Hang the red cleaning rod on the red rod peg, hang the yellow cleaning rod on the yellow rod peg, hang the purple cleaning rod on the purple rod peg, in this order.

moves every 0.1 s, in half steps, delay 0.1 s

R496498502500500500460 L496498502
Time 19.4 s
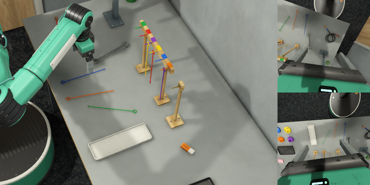C554 R463822522500600501448499586110e411787446 L439818640500600500448500586110e375778706

R499500503501506497460
R502502504502514495460
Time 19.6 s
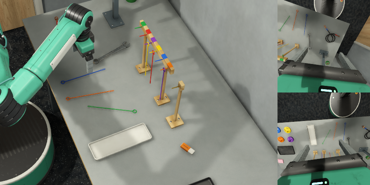C554 R463822522500600501450499586083e411787446 L439818640500600500448500586110e375778706

R508506507504526494460
R512512512506540490462
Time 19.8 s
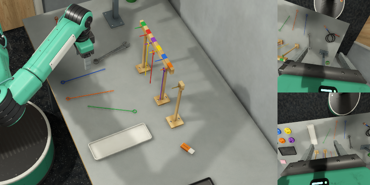C554 R464823522503600502458499591049e411787446 L439818640500600500448500586110e375778706

R519518517509550487500
R525522521513556485500e493486503
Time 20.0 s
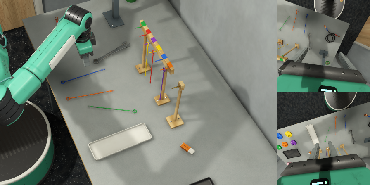C554 R467825524508600504476498597032e410786446 L439818640500600500448500586110e375778706

R532526525516560486500e499484507
R535530528516560488500e508488507
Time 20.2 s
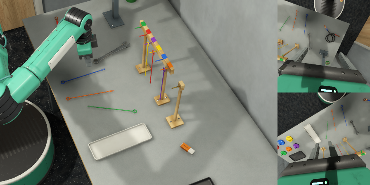C554 R470828527514599507498493600032e409784447 L439818640500600500448500586110e375778706

R539532530518558487500e515492508
R540534530521556488500e518496509
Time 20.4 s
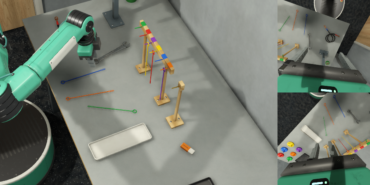C554 R475832530520598510519486597032e410783448 L439818640500600500448500586110e375777706

R539534530524558489500
R537532531524556489500
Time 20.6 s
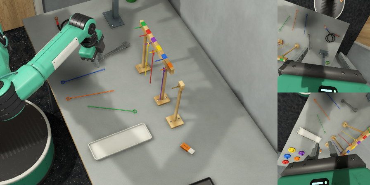C554 R479836533526596513539478589032e412782449 L439818640500600500448500586110e375778706

R537530531526556490500
R539532530529554491500
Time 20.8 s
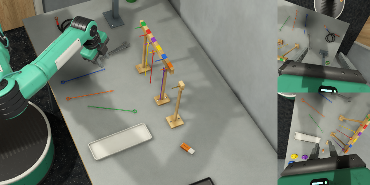C554 R484840536532594515556468577032e415782450 L439818640500600500448500586110e375778706

R539532530530554493500
R539532530530554493500
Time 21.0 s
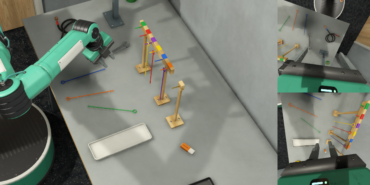C554 R488843540538591518569459559032e418783451 L439818640500600500448500586110e375778706

R538532529532552494500
R539532530535552495500
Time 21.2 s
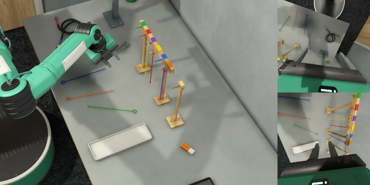C554 R493847543543588520579452539032e422785452 L439818640500600500448500586110e375778706

R539530530537550494500
R539532530538550495500
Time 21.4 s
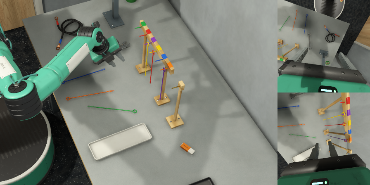C554 R497851546549584523583447517032e426790453 L439818640500600500448500586110e375777706

R538532529539548497500
R538530529540546496500
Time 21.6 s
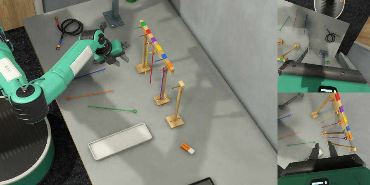C554 R502855549554581525584446493032e430796453 L439818640500600500448500586110e375777706

R537530531542546496500
R537530531543546497500
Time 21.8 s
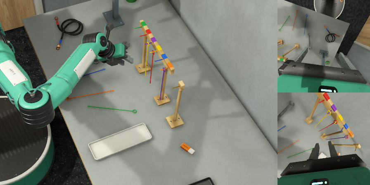C554 R506858552559576528580448471032e434801454 L439818640500600500448500586110e375777706

R537530531546544498500
R537530531547540500500
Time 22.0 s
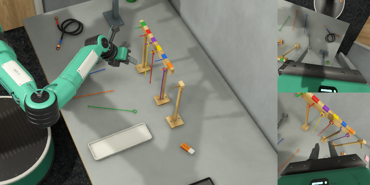C554 R509861555563572529575453454032e436802455 L439818640500600500448500586110e375777706

R535528528549540501500
R532524525549538501500
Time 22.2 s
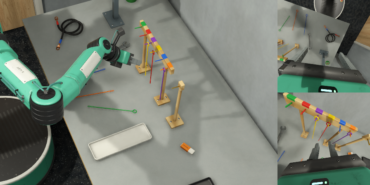C554 R515866559568566532565467432032e441803459 L439818640500600500448500586110e375777706

R525518521549536501500
R520514519547532500500
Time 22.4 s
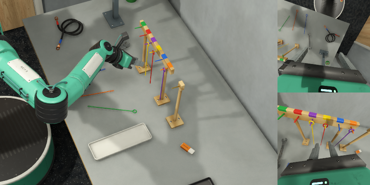C554 R517868560571562533557477421032e443804460 L439818640500600500448500586110e375777706

R513508514538524500500
R509504509527516501500
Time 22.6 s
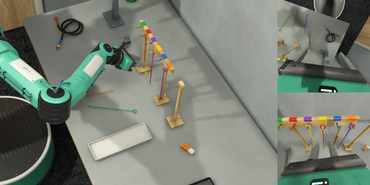C554 R520870563575556535546493412032e445807462 L439818640500600500448500586110e375777706

R503500505516510501500
hold
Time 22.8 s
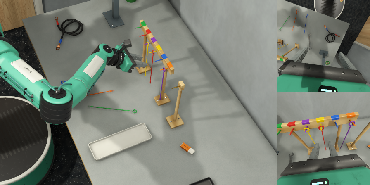C554 R520870563576554535542500409032e446808463 L439818640500600500448500586110e375777706

hold
R497498499
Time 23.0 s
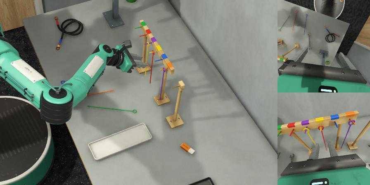C554 R520870563576554535542500409032e446808463 L439818640500600500448500586110e375777706

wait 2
R496496500
hold
R496496500
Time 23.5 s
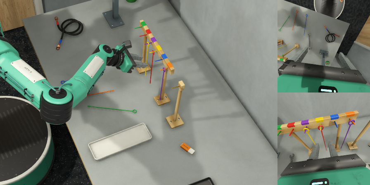C554 R520870563576554535542500409032e446808462 L439818640500600500448500586110e375777706

hold
hold
R504502505
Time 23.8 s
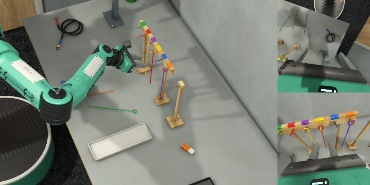C554 R520870563576554535542500409032e446808462 L439818640500600500448500586110e375777706

R512510507
R522518514
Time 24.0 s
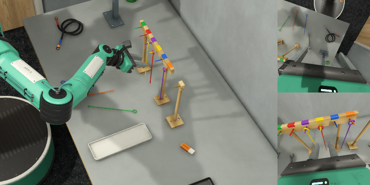C554 R521871563576554535542500409032e447807464 L439818640500600500448500586110e375777706

R531524519
R531524519
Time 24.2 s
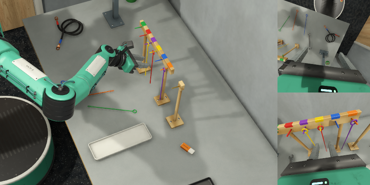C554 R524873565576554535542500409032e451805468 L439818640500600500448500586110e375777706

R527518516
R521510512
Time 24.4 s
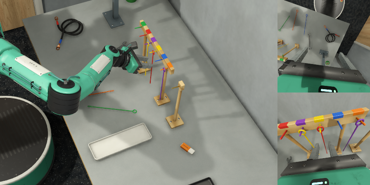C554 R528876567576554535542500409032e454805472 L439818640500600500448500586110e375777706

R513508509
R505502506
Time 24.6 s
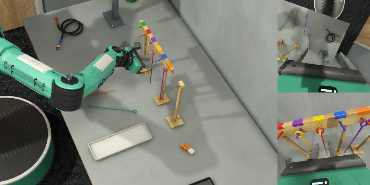C554 R531878568576554535542500409032e455804474 L439818640500600500448500586110e375777706

hold
R498496501
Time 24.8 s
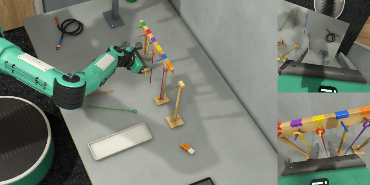C554 R531878569576554535542500409032e455804474 L439818640500600500448500586110e375777706

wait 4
R498496501
hold
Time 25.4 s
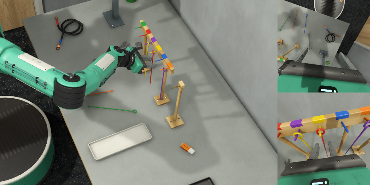C554 R531878569576554535542500409032e455804474 L439818640500600500448500586110e375777706

hold
R496496500
hold
R498496501502500499468
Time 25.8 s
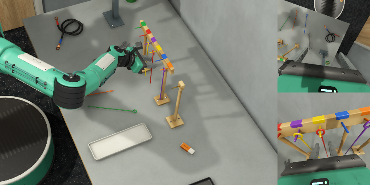C554 R531878569576554535542500409032e455804474 L439818640500600500448500586110e375777706

R498496501
hold
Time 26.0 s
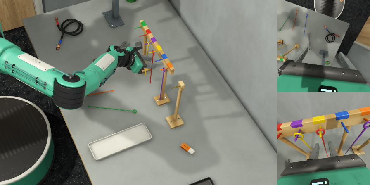C554 R531878569576554536542500409016e455804474 L439818640500600500448500586110e375777706

hold
hold
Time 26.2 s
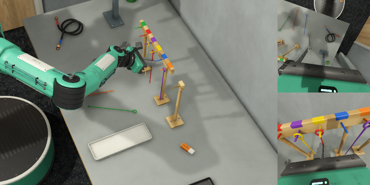C554 R532878569576554536542501409003e455804474 L439818640500600500448500586110e375777706

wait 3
R493494499
R489492496
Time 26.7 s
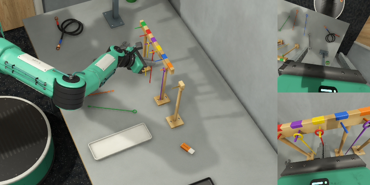C554 R531878569576554536542501409003e455804474 L439818640500600500448500586110e375777706

R480490490
R469492486
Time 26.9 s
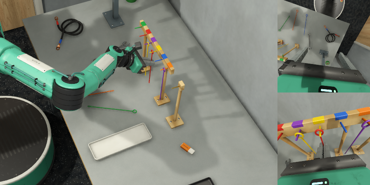C554 R529877568576554536542500409003e454805472 L439818640500600500448500586110e375777706

R463492487
R460494490
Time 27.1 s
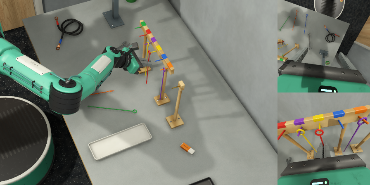C554 R526876566576554536542501409003e451806469 L439818640500600500448500586110e375777706

R462496509
R463496533
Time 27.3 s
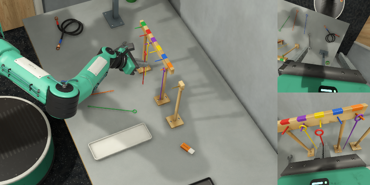C554 R522876566576554536542501409003e450807467 L439818640500600500448500586110e375777706

R460496561e539470555
R460498579e553448583
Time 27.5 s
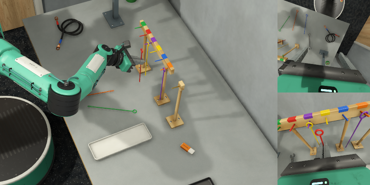C554 R518876572576554536542501409003e454804472 L439818640500600500448500586110e375777706

R468496577e550452591
R476498562
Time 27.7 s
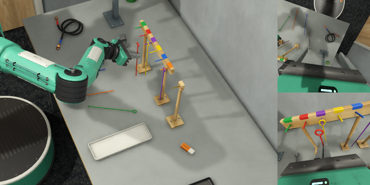C554 R514876581576554536542500409003e460799482 L439818640500600500448500586110e375778706

R487498544 L496498497
R498498528500500500500e519480544
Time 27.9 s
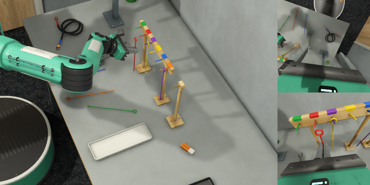C554 R513876586576554536542500409003e462797487 L439818640500600500448500586110e375778705

R500498513
hold
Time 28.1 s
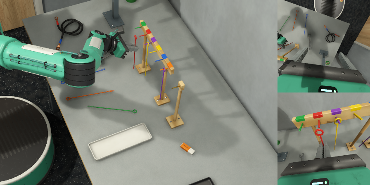C554 R513876588576554536542500409003e463795491 L439818640500600500449500586110e375777705

hold
hold
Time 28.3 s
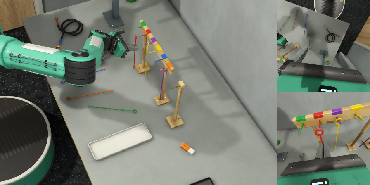C554 R513876588576554536542500409003e463795491 L439818640500600500448500586110e375777705

R505498502
R513498505
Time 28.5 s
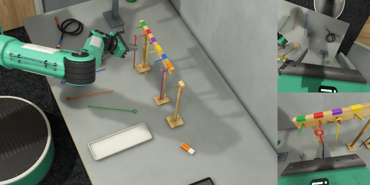C554 R514876588576554536542500409003e463795491 L439818640500600500448500586110e375777706

R519498508
R521500512
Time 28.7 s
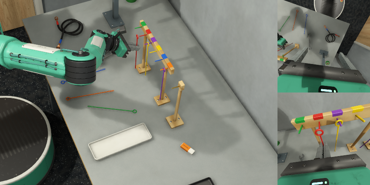C554 R516876589576554536542500409003e464795492 L439818640500600500448500586110e375777706

R523500511
R520502510
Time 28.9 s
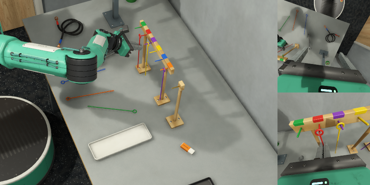C554 R519876590576554536542500409003e465795494 L439818640500600500448500586110e375777706

R512502507
R504504505
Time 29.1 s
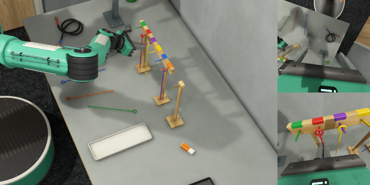C554 R521877591576554536542500409003e465795495 L439818640500600500448500586110e375777706

R501502502
hold
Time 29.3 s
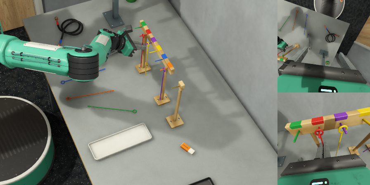C554 R522878591576554535542500409003e466795496 L439818640500600500448500586110e375777706

hold
R496498502500500500529
hold
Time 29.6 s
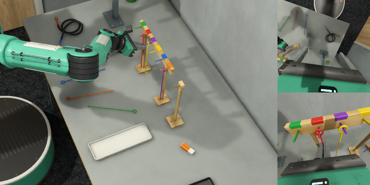C554 R522878591576554536542500409003e466796496 L439818640500600500448500586110e375777706

hold
hold
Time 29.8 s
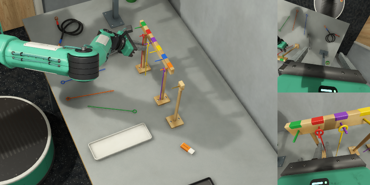C554 R522878591576554536542500409031e466796496 L439818640500600500448500586110e375777706

hold
hold
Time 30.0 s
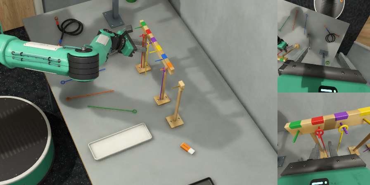C554 R522878591576554536542500409032e466796496 L439818640500600500448500586110e375777706

hold
R489494496
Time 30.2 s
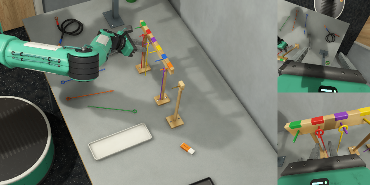C554 R522878591576554536542500409032e466796496 L439818640500600500448500586110e375777706

R478490491
R465484483
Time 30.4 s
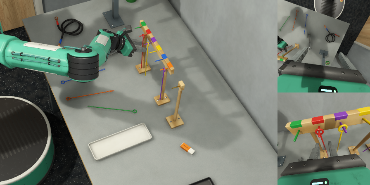C554 R520877590576554536542500409032e465795494 L439818640500600500448500586110e375777706

R458480478
R460478468
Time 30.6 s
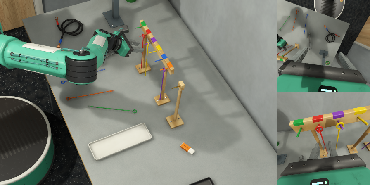C554 R515875588576554536542500409032e463795490 L439818640500600500448500586110e375777706

R470480461
R490482451e470502450
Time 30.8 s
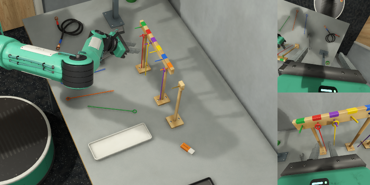C554 R512873583576554536542500409032e460796484 L439818640500600500448500586110e375777706

R508486447
R513488458
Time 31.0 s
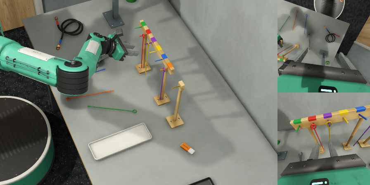C554 R513872578576554536542501409032e456796478 L439818640500600500448500586110e375778705

R509492472
R503496488
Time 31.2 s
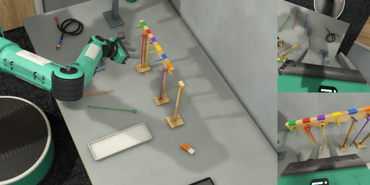C554 R514871574576554536542501409032e454797475 L439818640500600500448500586110e375778706

hold
hold
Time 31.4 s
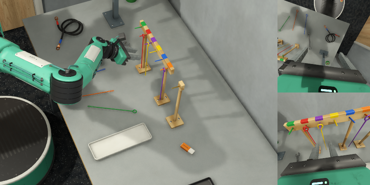C554 R515871574576554536542501409032e454798474 L439818640500600500448500586110e375778706

hold
R504502505
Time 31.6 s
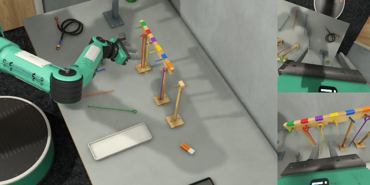C554 R515871574576554536542500409032e454798474 L439818640500600500448500586110e375778706

R513506509
R525514515
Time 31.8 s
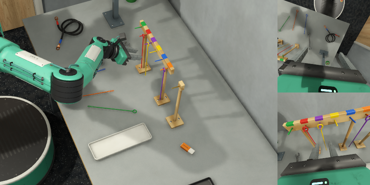C554 R516872575576554536542500409032e455797476 L439818640500600500448500586110e375778706

R534520520
R534520520
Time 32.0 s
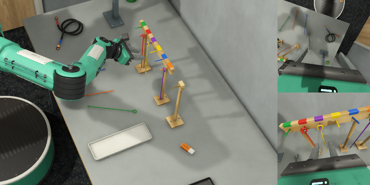C554 R520875577576554536542500409032e458797480 L439818640500600500448500586110e375778706

R528514518
R522510514
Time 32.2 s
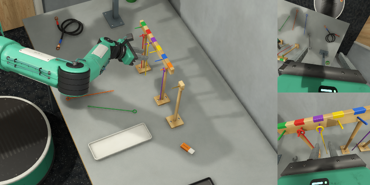C554 R524877579576554536542500409032e460798483 L439818640500600500448500586110e375778706

R515508508
R506502504
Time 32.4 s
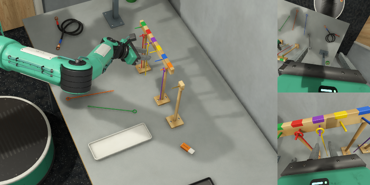C554 R526878580576554535542500409032e461798485 L439818640500600500448500586110e375778706

hold
R498496501
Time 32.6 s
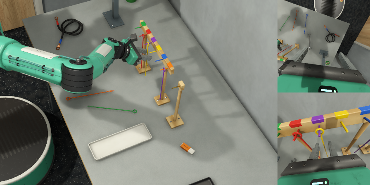C554 R526878580576554536542500409032e461798485 L439818640500600500448500586110e375778705

hold
R498498501500500500468
hold
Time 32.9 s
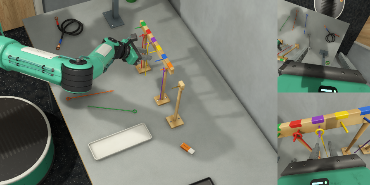C554 R527878580576554536542500409032e461798485 L439818640500600500448500586110e375778706

hold
R496496500
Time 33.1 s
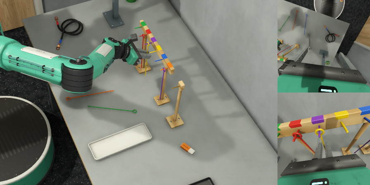C554 R527878580576554536542501409003e461798485 L439818640500600500448500586110e375778706

hold
hold
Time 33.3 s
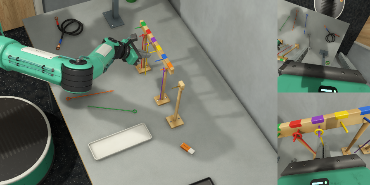C554 R526878580576554536542501409003e461798485 L439818640500600500448500586110e375778706

hold
R496494500
R490490498
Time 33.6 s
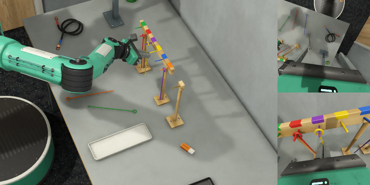C554 R526878580576554536542500409003e461798485 L439818640500600500448500586110e375778706

R481490492
R470492488
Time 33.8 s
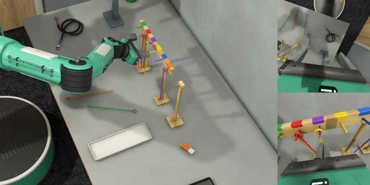C554 R525877579576554536542500409003e461798485 L439818640500600500448500586110e375778706

R466492485
R466494480e487500482
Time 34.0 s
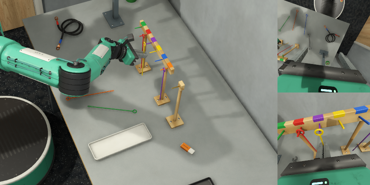C554 R521876577576554536542501409003e458798481 L439818640500600500448500586110e375778706

R477496471e483504473
R493494461
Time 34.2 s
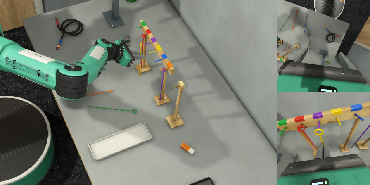C554 R519876574576554536542500409003e456799477 L439818640500600500448500586110e375778706

R510496455
R522498457
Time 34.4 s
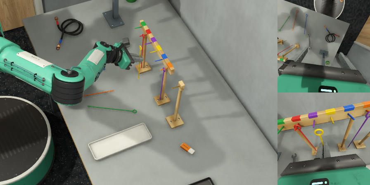C554 R520876569576554536542501409003e453801472 L439818640500600500448500586110e375777706

R523498469
R519498484
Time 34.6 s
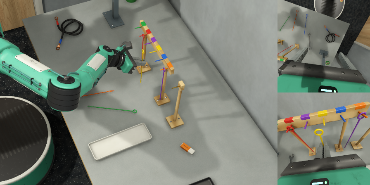C554 R522876566576554536542501409003e452802470 L439818640500600500448500586110e375777706

R509498496
hold
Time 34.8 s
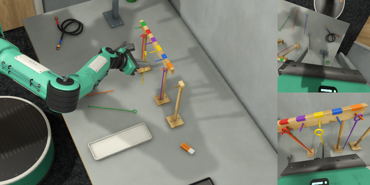C554 R524876565576554536542501409003e451802470 L439818640500600500448500586110e375777706

R497496499
hold
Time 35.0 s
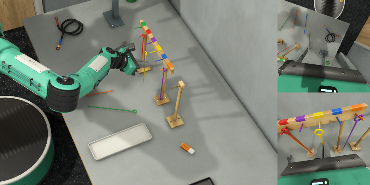C554 R524876565576554536542501409003e451802469 L439818640500600500448500586110e375777706

R498498501
R504498503
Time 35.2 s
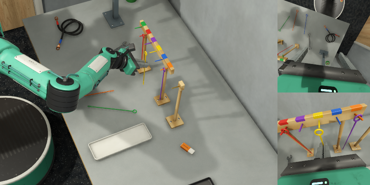C554 R524876565576554536542501409003e451802469 L439818640500600500448500586110e375777706

R512500506
R519500507
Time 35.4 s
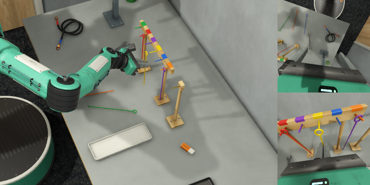C554 R526876565576554536542501409003e452802471 L439818640500600500448500586110e375777706

R520500510
R521500512
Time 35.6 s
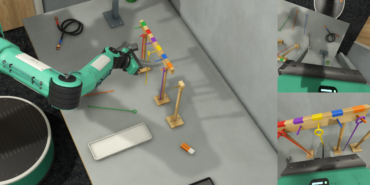C554 R528877566576554536542501409003e453801473 L439818640500600500448500586110e375777706

R519500513
R513502509
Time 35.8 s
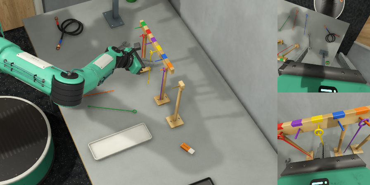C554 R531877568576554536542501409003e455800475 L439818640500600500448500586110e375777706

R506504504
hold
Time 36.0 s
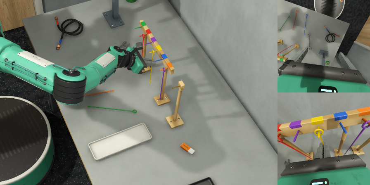C554 R532878568576554536542500409003e456800476 L439818640500600500448500586110e375777706

hold
hold
R498498501499500498529
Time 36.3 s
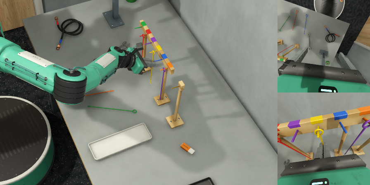C554 R532878568576554536542501409003e456800476 L439818640500600500448500586110e375777706

hold
R496496500
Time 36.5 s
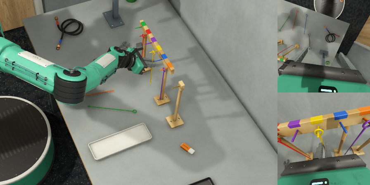C554 R532878568576554535542500409030e456801476 L439818640500600500448500586110e375777706

R496496500500500500500
hold
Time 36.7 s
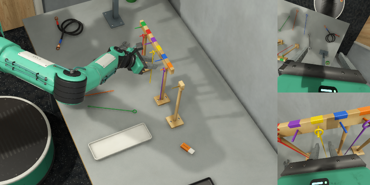C554 R532878568576554535542500409032e456801476 L439818640500600500448500586110e375777706

hold
R489494496
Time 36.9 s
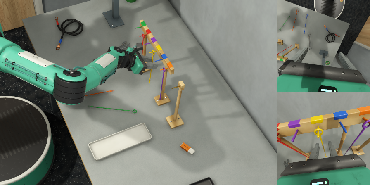C554 R532878568576554535542500409032e456801476 L439818640500600500448500586110e375777706

R478490491
R464484484
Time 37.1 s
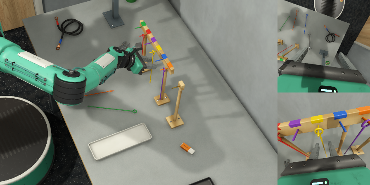C554 R530878567576554535542500409032e455801474 L439818640500600500448500586110e375777706

R455480475e472506464
R461478463
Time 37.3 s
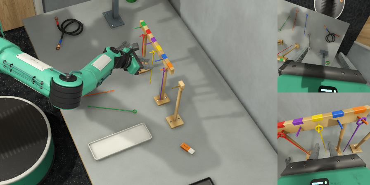C554 R525876564576554535542500409032e451802469 L439818640500600500448500586110e375777706

R475480452
R500484434
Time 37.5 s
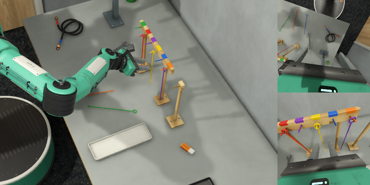C554 R523874559576554536542500409032e445805463 L439818640500600500448500586110e375777706

R523486423
R529488422498502501500
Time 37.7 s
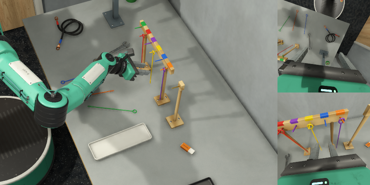C554 R525872551576554536542500409032e439812456 L439818640500600500448500586110e375777706

R526490433
R516492455500500500500e462594476
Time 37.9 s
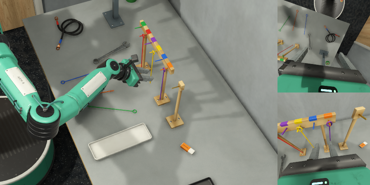C554 R529872544576554535542500409032e433822451 L439818640500600500448500586110e375777706

R509494472
R502494486
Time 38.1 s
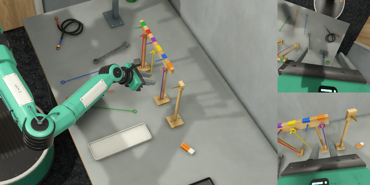C554 R530871541576554536542501409032e430831449 L439818640500600500448500586110e375778706

hold
hold
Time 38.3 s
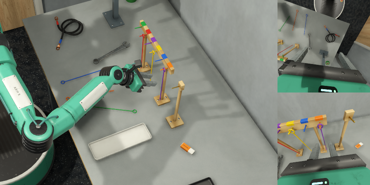C554 R530871540576554535542500409032e429832449 L439818640500600500448500586110e375777706

hold
hold
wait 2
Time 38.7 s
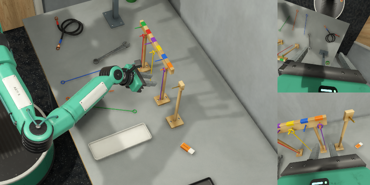C554 R530871540576554535542500409032e429832449 L439818640500600500448500586110e375777706

R495496498
hold
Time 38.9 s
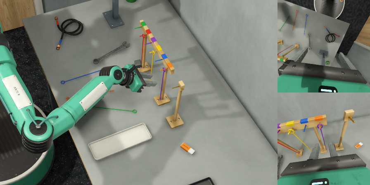C554 R530871540576554535542500409032e429833449 L439818640500600500448500586110e375777706

hold
hold
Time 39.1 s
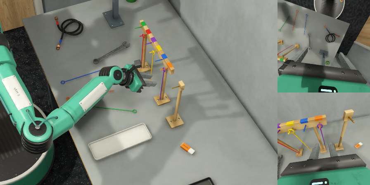C554 R530871540576554535542500409032e429833449 L439818640500600500448500586110e375777706

R504500505
R513506509
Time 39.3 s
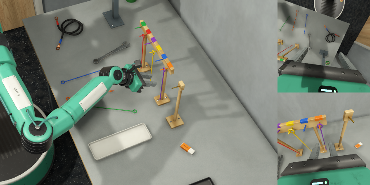C554 R531872540576554535542500409032e430831450 L439818640500600500448500586110e375777706

R526510512e551370533
R533516518e560382551
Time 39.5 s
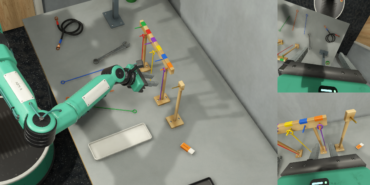C554 R533872541576554535542500409032e432824451 L439818640500600500448500586110e375777706

R531522523e556426553
R527516520e546464545
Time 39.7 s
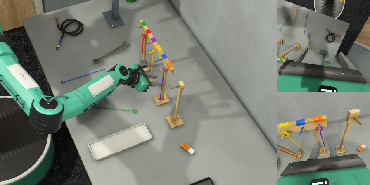C554 R538876544576554535542500409032e441809458 L439818640500600500448500586110e375778706

R521512512e533482533
R515506508e522486523
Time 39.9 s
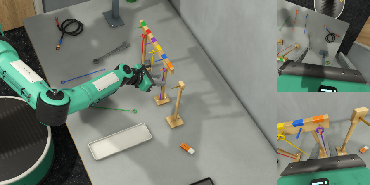C554 R541877545576555535542500409032e444807462 L439818640500600500448500586110e375777706

Re514492516
R499496503
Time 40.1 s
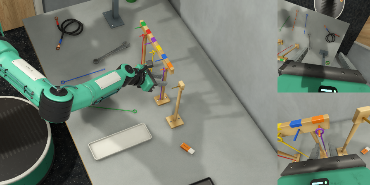C554 R542878546576555535542500409032e446806463 L439818640500600500448500586110e375778706

hold
hold
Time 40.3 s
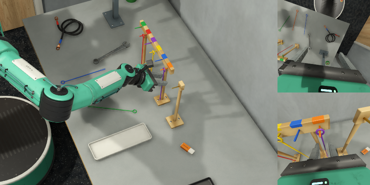C554 R542878546576554535542500409032e446806463 L439818640500600500448500586110e375777706

R497496499500500500468
hold
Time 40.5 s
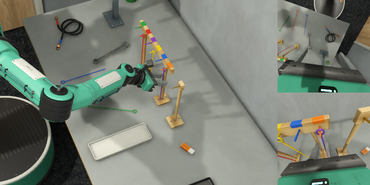C554 R542878546576555535542500409026e446806463 L439818640500600500448500586110e375777706

hold
hold
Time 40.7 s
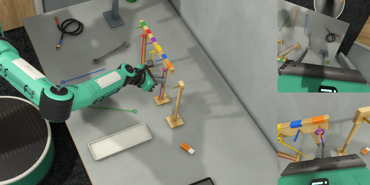C554 R542878546576555535542500409003e446806463 L439818640500600500448500586110e375777706

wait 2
R495494498
R488490494
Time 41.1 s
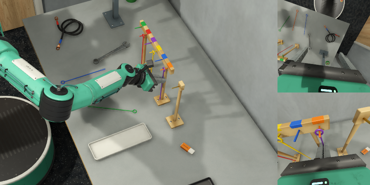C554 R542878546576555535542500409003e446806463 L439818640500600500448500586110e375778706

R478488491
R468492484
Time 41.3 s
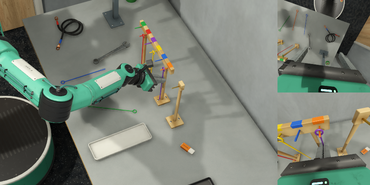C554 R541877545576555535542500409003e444807461 L439818640500600500448500586110e375778706

R461492483
R460492490
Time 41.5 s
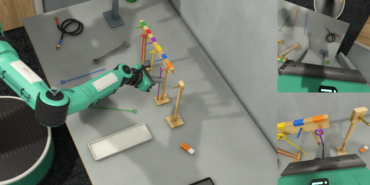C554 R537877543576554535542500409003e440811457 L439818640500600500448500586110e375778706

R461494512
R462496538499500498500
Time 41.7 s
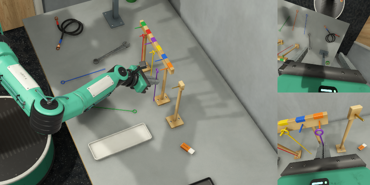C554 R533876543576554535542501409003e437814455 L439818640500600500448500586110e375778706

R460496565
R456498585
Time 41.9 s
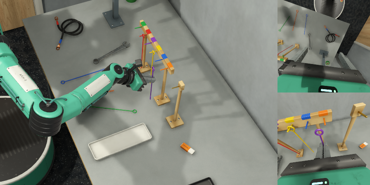C554 R529876548577554535542500409003e441810458 L439818640500600500448500586110e375778706

R454498595
R455498592
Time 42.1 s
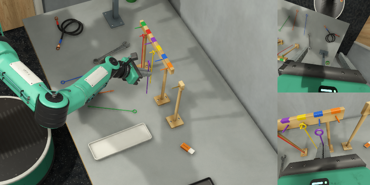C554 R524876558577554535542500409003e447805465 L439818640500600500448500586110e375778706

R464498579e552462568
R474498563e542470562
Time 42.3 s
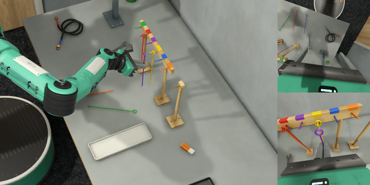C554 R520876567577554535542500409003e453801472 L439818640500600500448500586110e375777706

R488498545e531480547
R498498529e522488536
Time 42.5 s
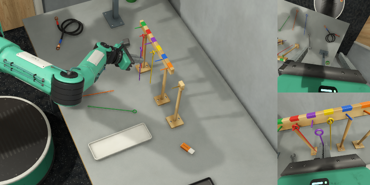C554 R518876574576554535542500409003e456798478 L439818640500600500449500586110e375777706

R501496515e512492521
Re506494513
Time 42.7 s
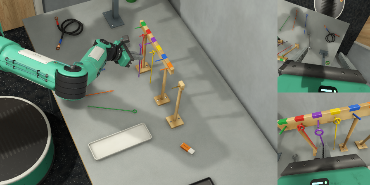C554 R519876576576554535542500409003e458798480 L439818640500600500448500586110e375778705

hold
hold
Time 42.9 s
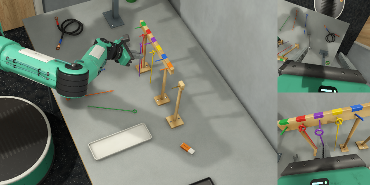C554 R519876576576554535542500409003e458797480 L439818640500600500448500586110e375778705

R504498503
R512500506
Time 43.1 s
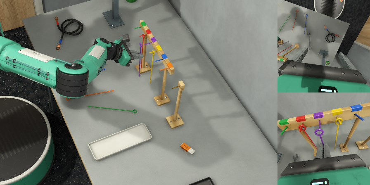C554 R519876576576554535542500409003e458797480 L439818640500600500448500586110e375778706

R519500508
R523500511
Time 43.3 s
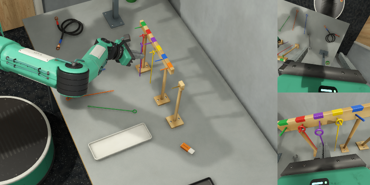C554 R521876577576554535542500409003e459797482 L439818640500600500448500586110e375778706

R521500512
R520500510
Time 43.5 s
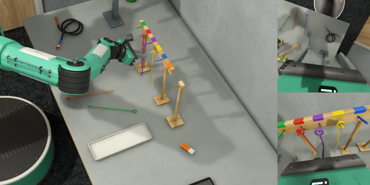C554 R524877578576554535542500409003e460797484 L439818640500600500448500586110e375778706

R512502507
R504504505
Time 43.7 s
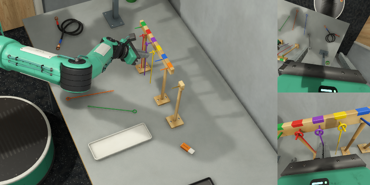C554 R526877579576554535542500409003e461796486 L439818640500600500448500586110e375778706

R501502502
hold
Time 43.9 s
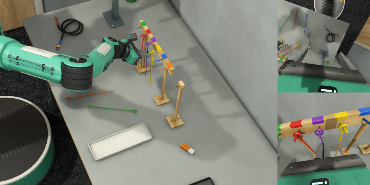C554 R527878580577554535542500409003e461797486 L439818640500600500448500586110e375778706

hold
hold
R497498499500500500529
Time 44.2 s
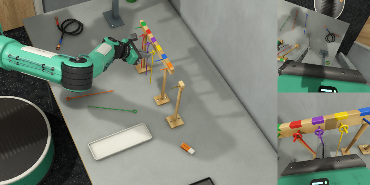C554 R527878580577554535542500409003e461797486 L439818640500600500448500586110e375778706

hold
hold
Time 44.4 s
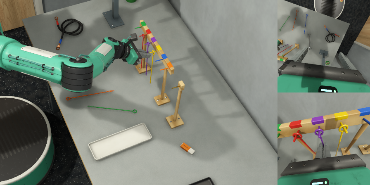C554 R527878579576554535542500409025e461797486 L439818640500600500448500586110e375778706

hold
hold
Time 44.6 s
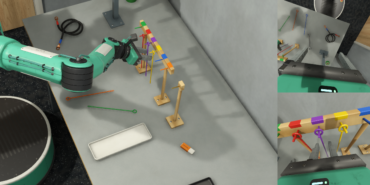C554 R527878579576554535542500409032e461797486 L439818640500600500448500586110e375778706

R496498502
hold
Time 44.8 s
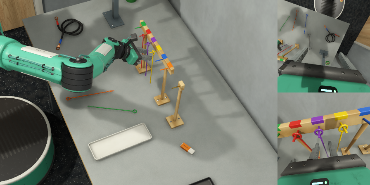C554 R527878580576554535542500409032e461797486 L439818640500600500448500586110e375778706

hold
hold
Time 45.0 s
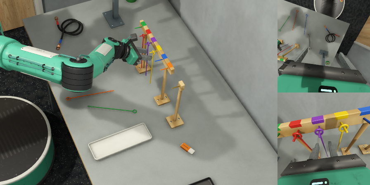C554 R527878580576554535542500409032e461797486 L439818640500600500448500586110e375778706

hold
hold
R498498501
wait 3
R488490497
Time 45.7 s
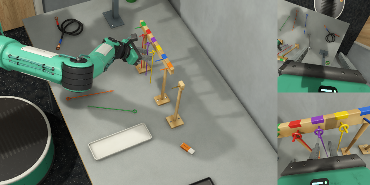C554 R527878580576554535542500409032e461797486 L439818640500600500448500586110e375778706

R475482490
R458474482
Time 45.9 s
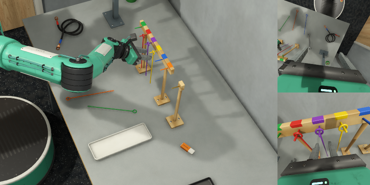C554 R525877579576554535542500409032e461797485 L439818640500600500448500586110e375778706

R444464475
R438460472
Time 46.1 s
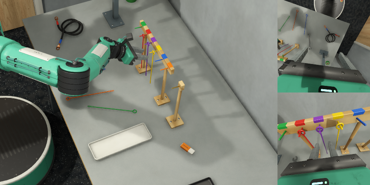C554 R519873576576554535542500409032e456797479 L439818640500600500448500586110e375778706

R441462473
R453472480e474498468
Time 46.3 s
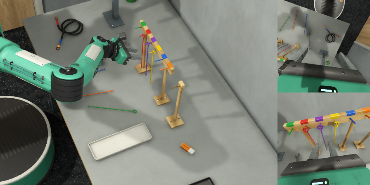C554 R512869573576554535542500409032e452798472 L439818640500600500448500586110e375778706

R470480488e483500479
R485490496e494500492
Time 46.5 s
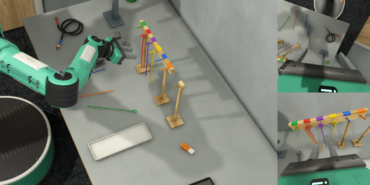C554 R509867572576554535542500409032e450798470 L439818640500600500448500586110e375778706

hold
R498498501
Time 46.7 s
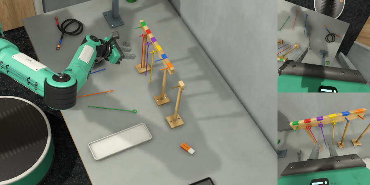C554 R509867572576554535542500409032e450798469 L439818640500600500448500586110e375778706

hold
hold
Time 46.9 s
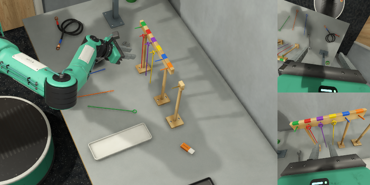C554 R509867571576554535542500409032e450798469 L439818640500600500448500586110e375778706

hold
hold
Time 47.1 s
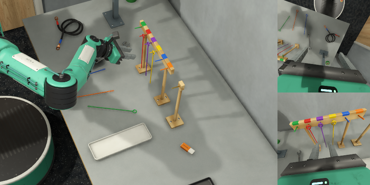C554 R509867571576554535542500409032e450798469 L439818640500600500448500586110e375778706

hold
hold
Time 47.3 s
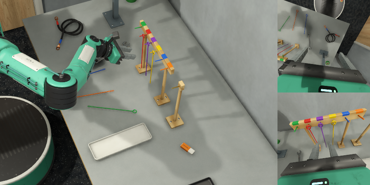C554 R509867571576554535542500409032e450798469 L439818640500600500448500586110e375778706

hold
hold
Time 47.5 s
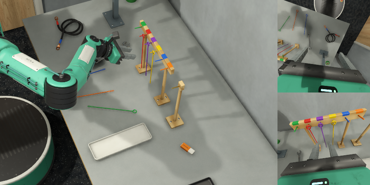C554 R509867571576554535542500409032e450798469 L439818640500600500448500586110e375778706

done
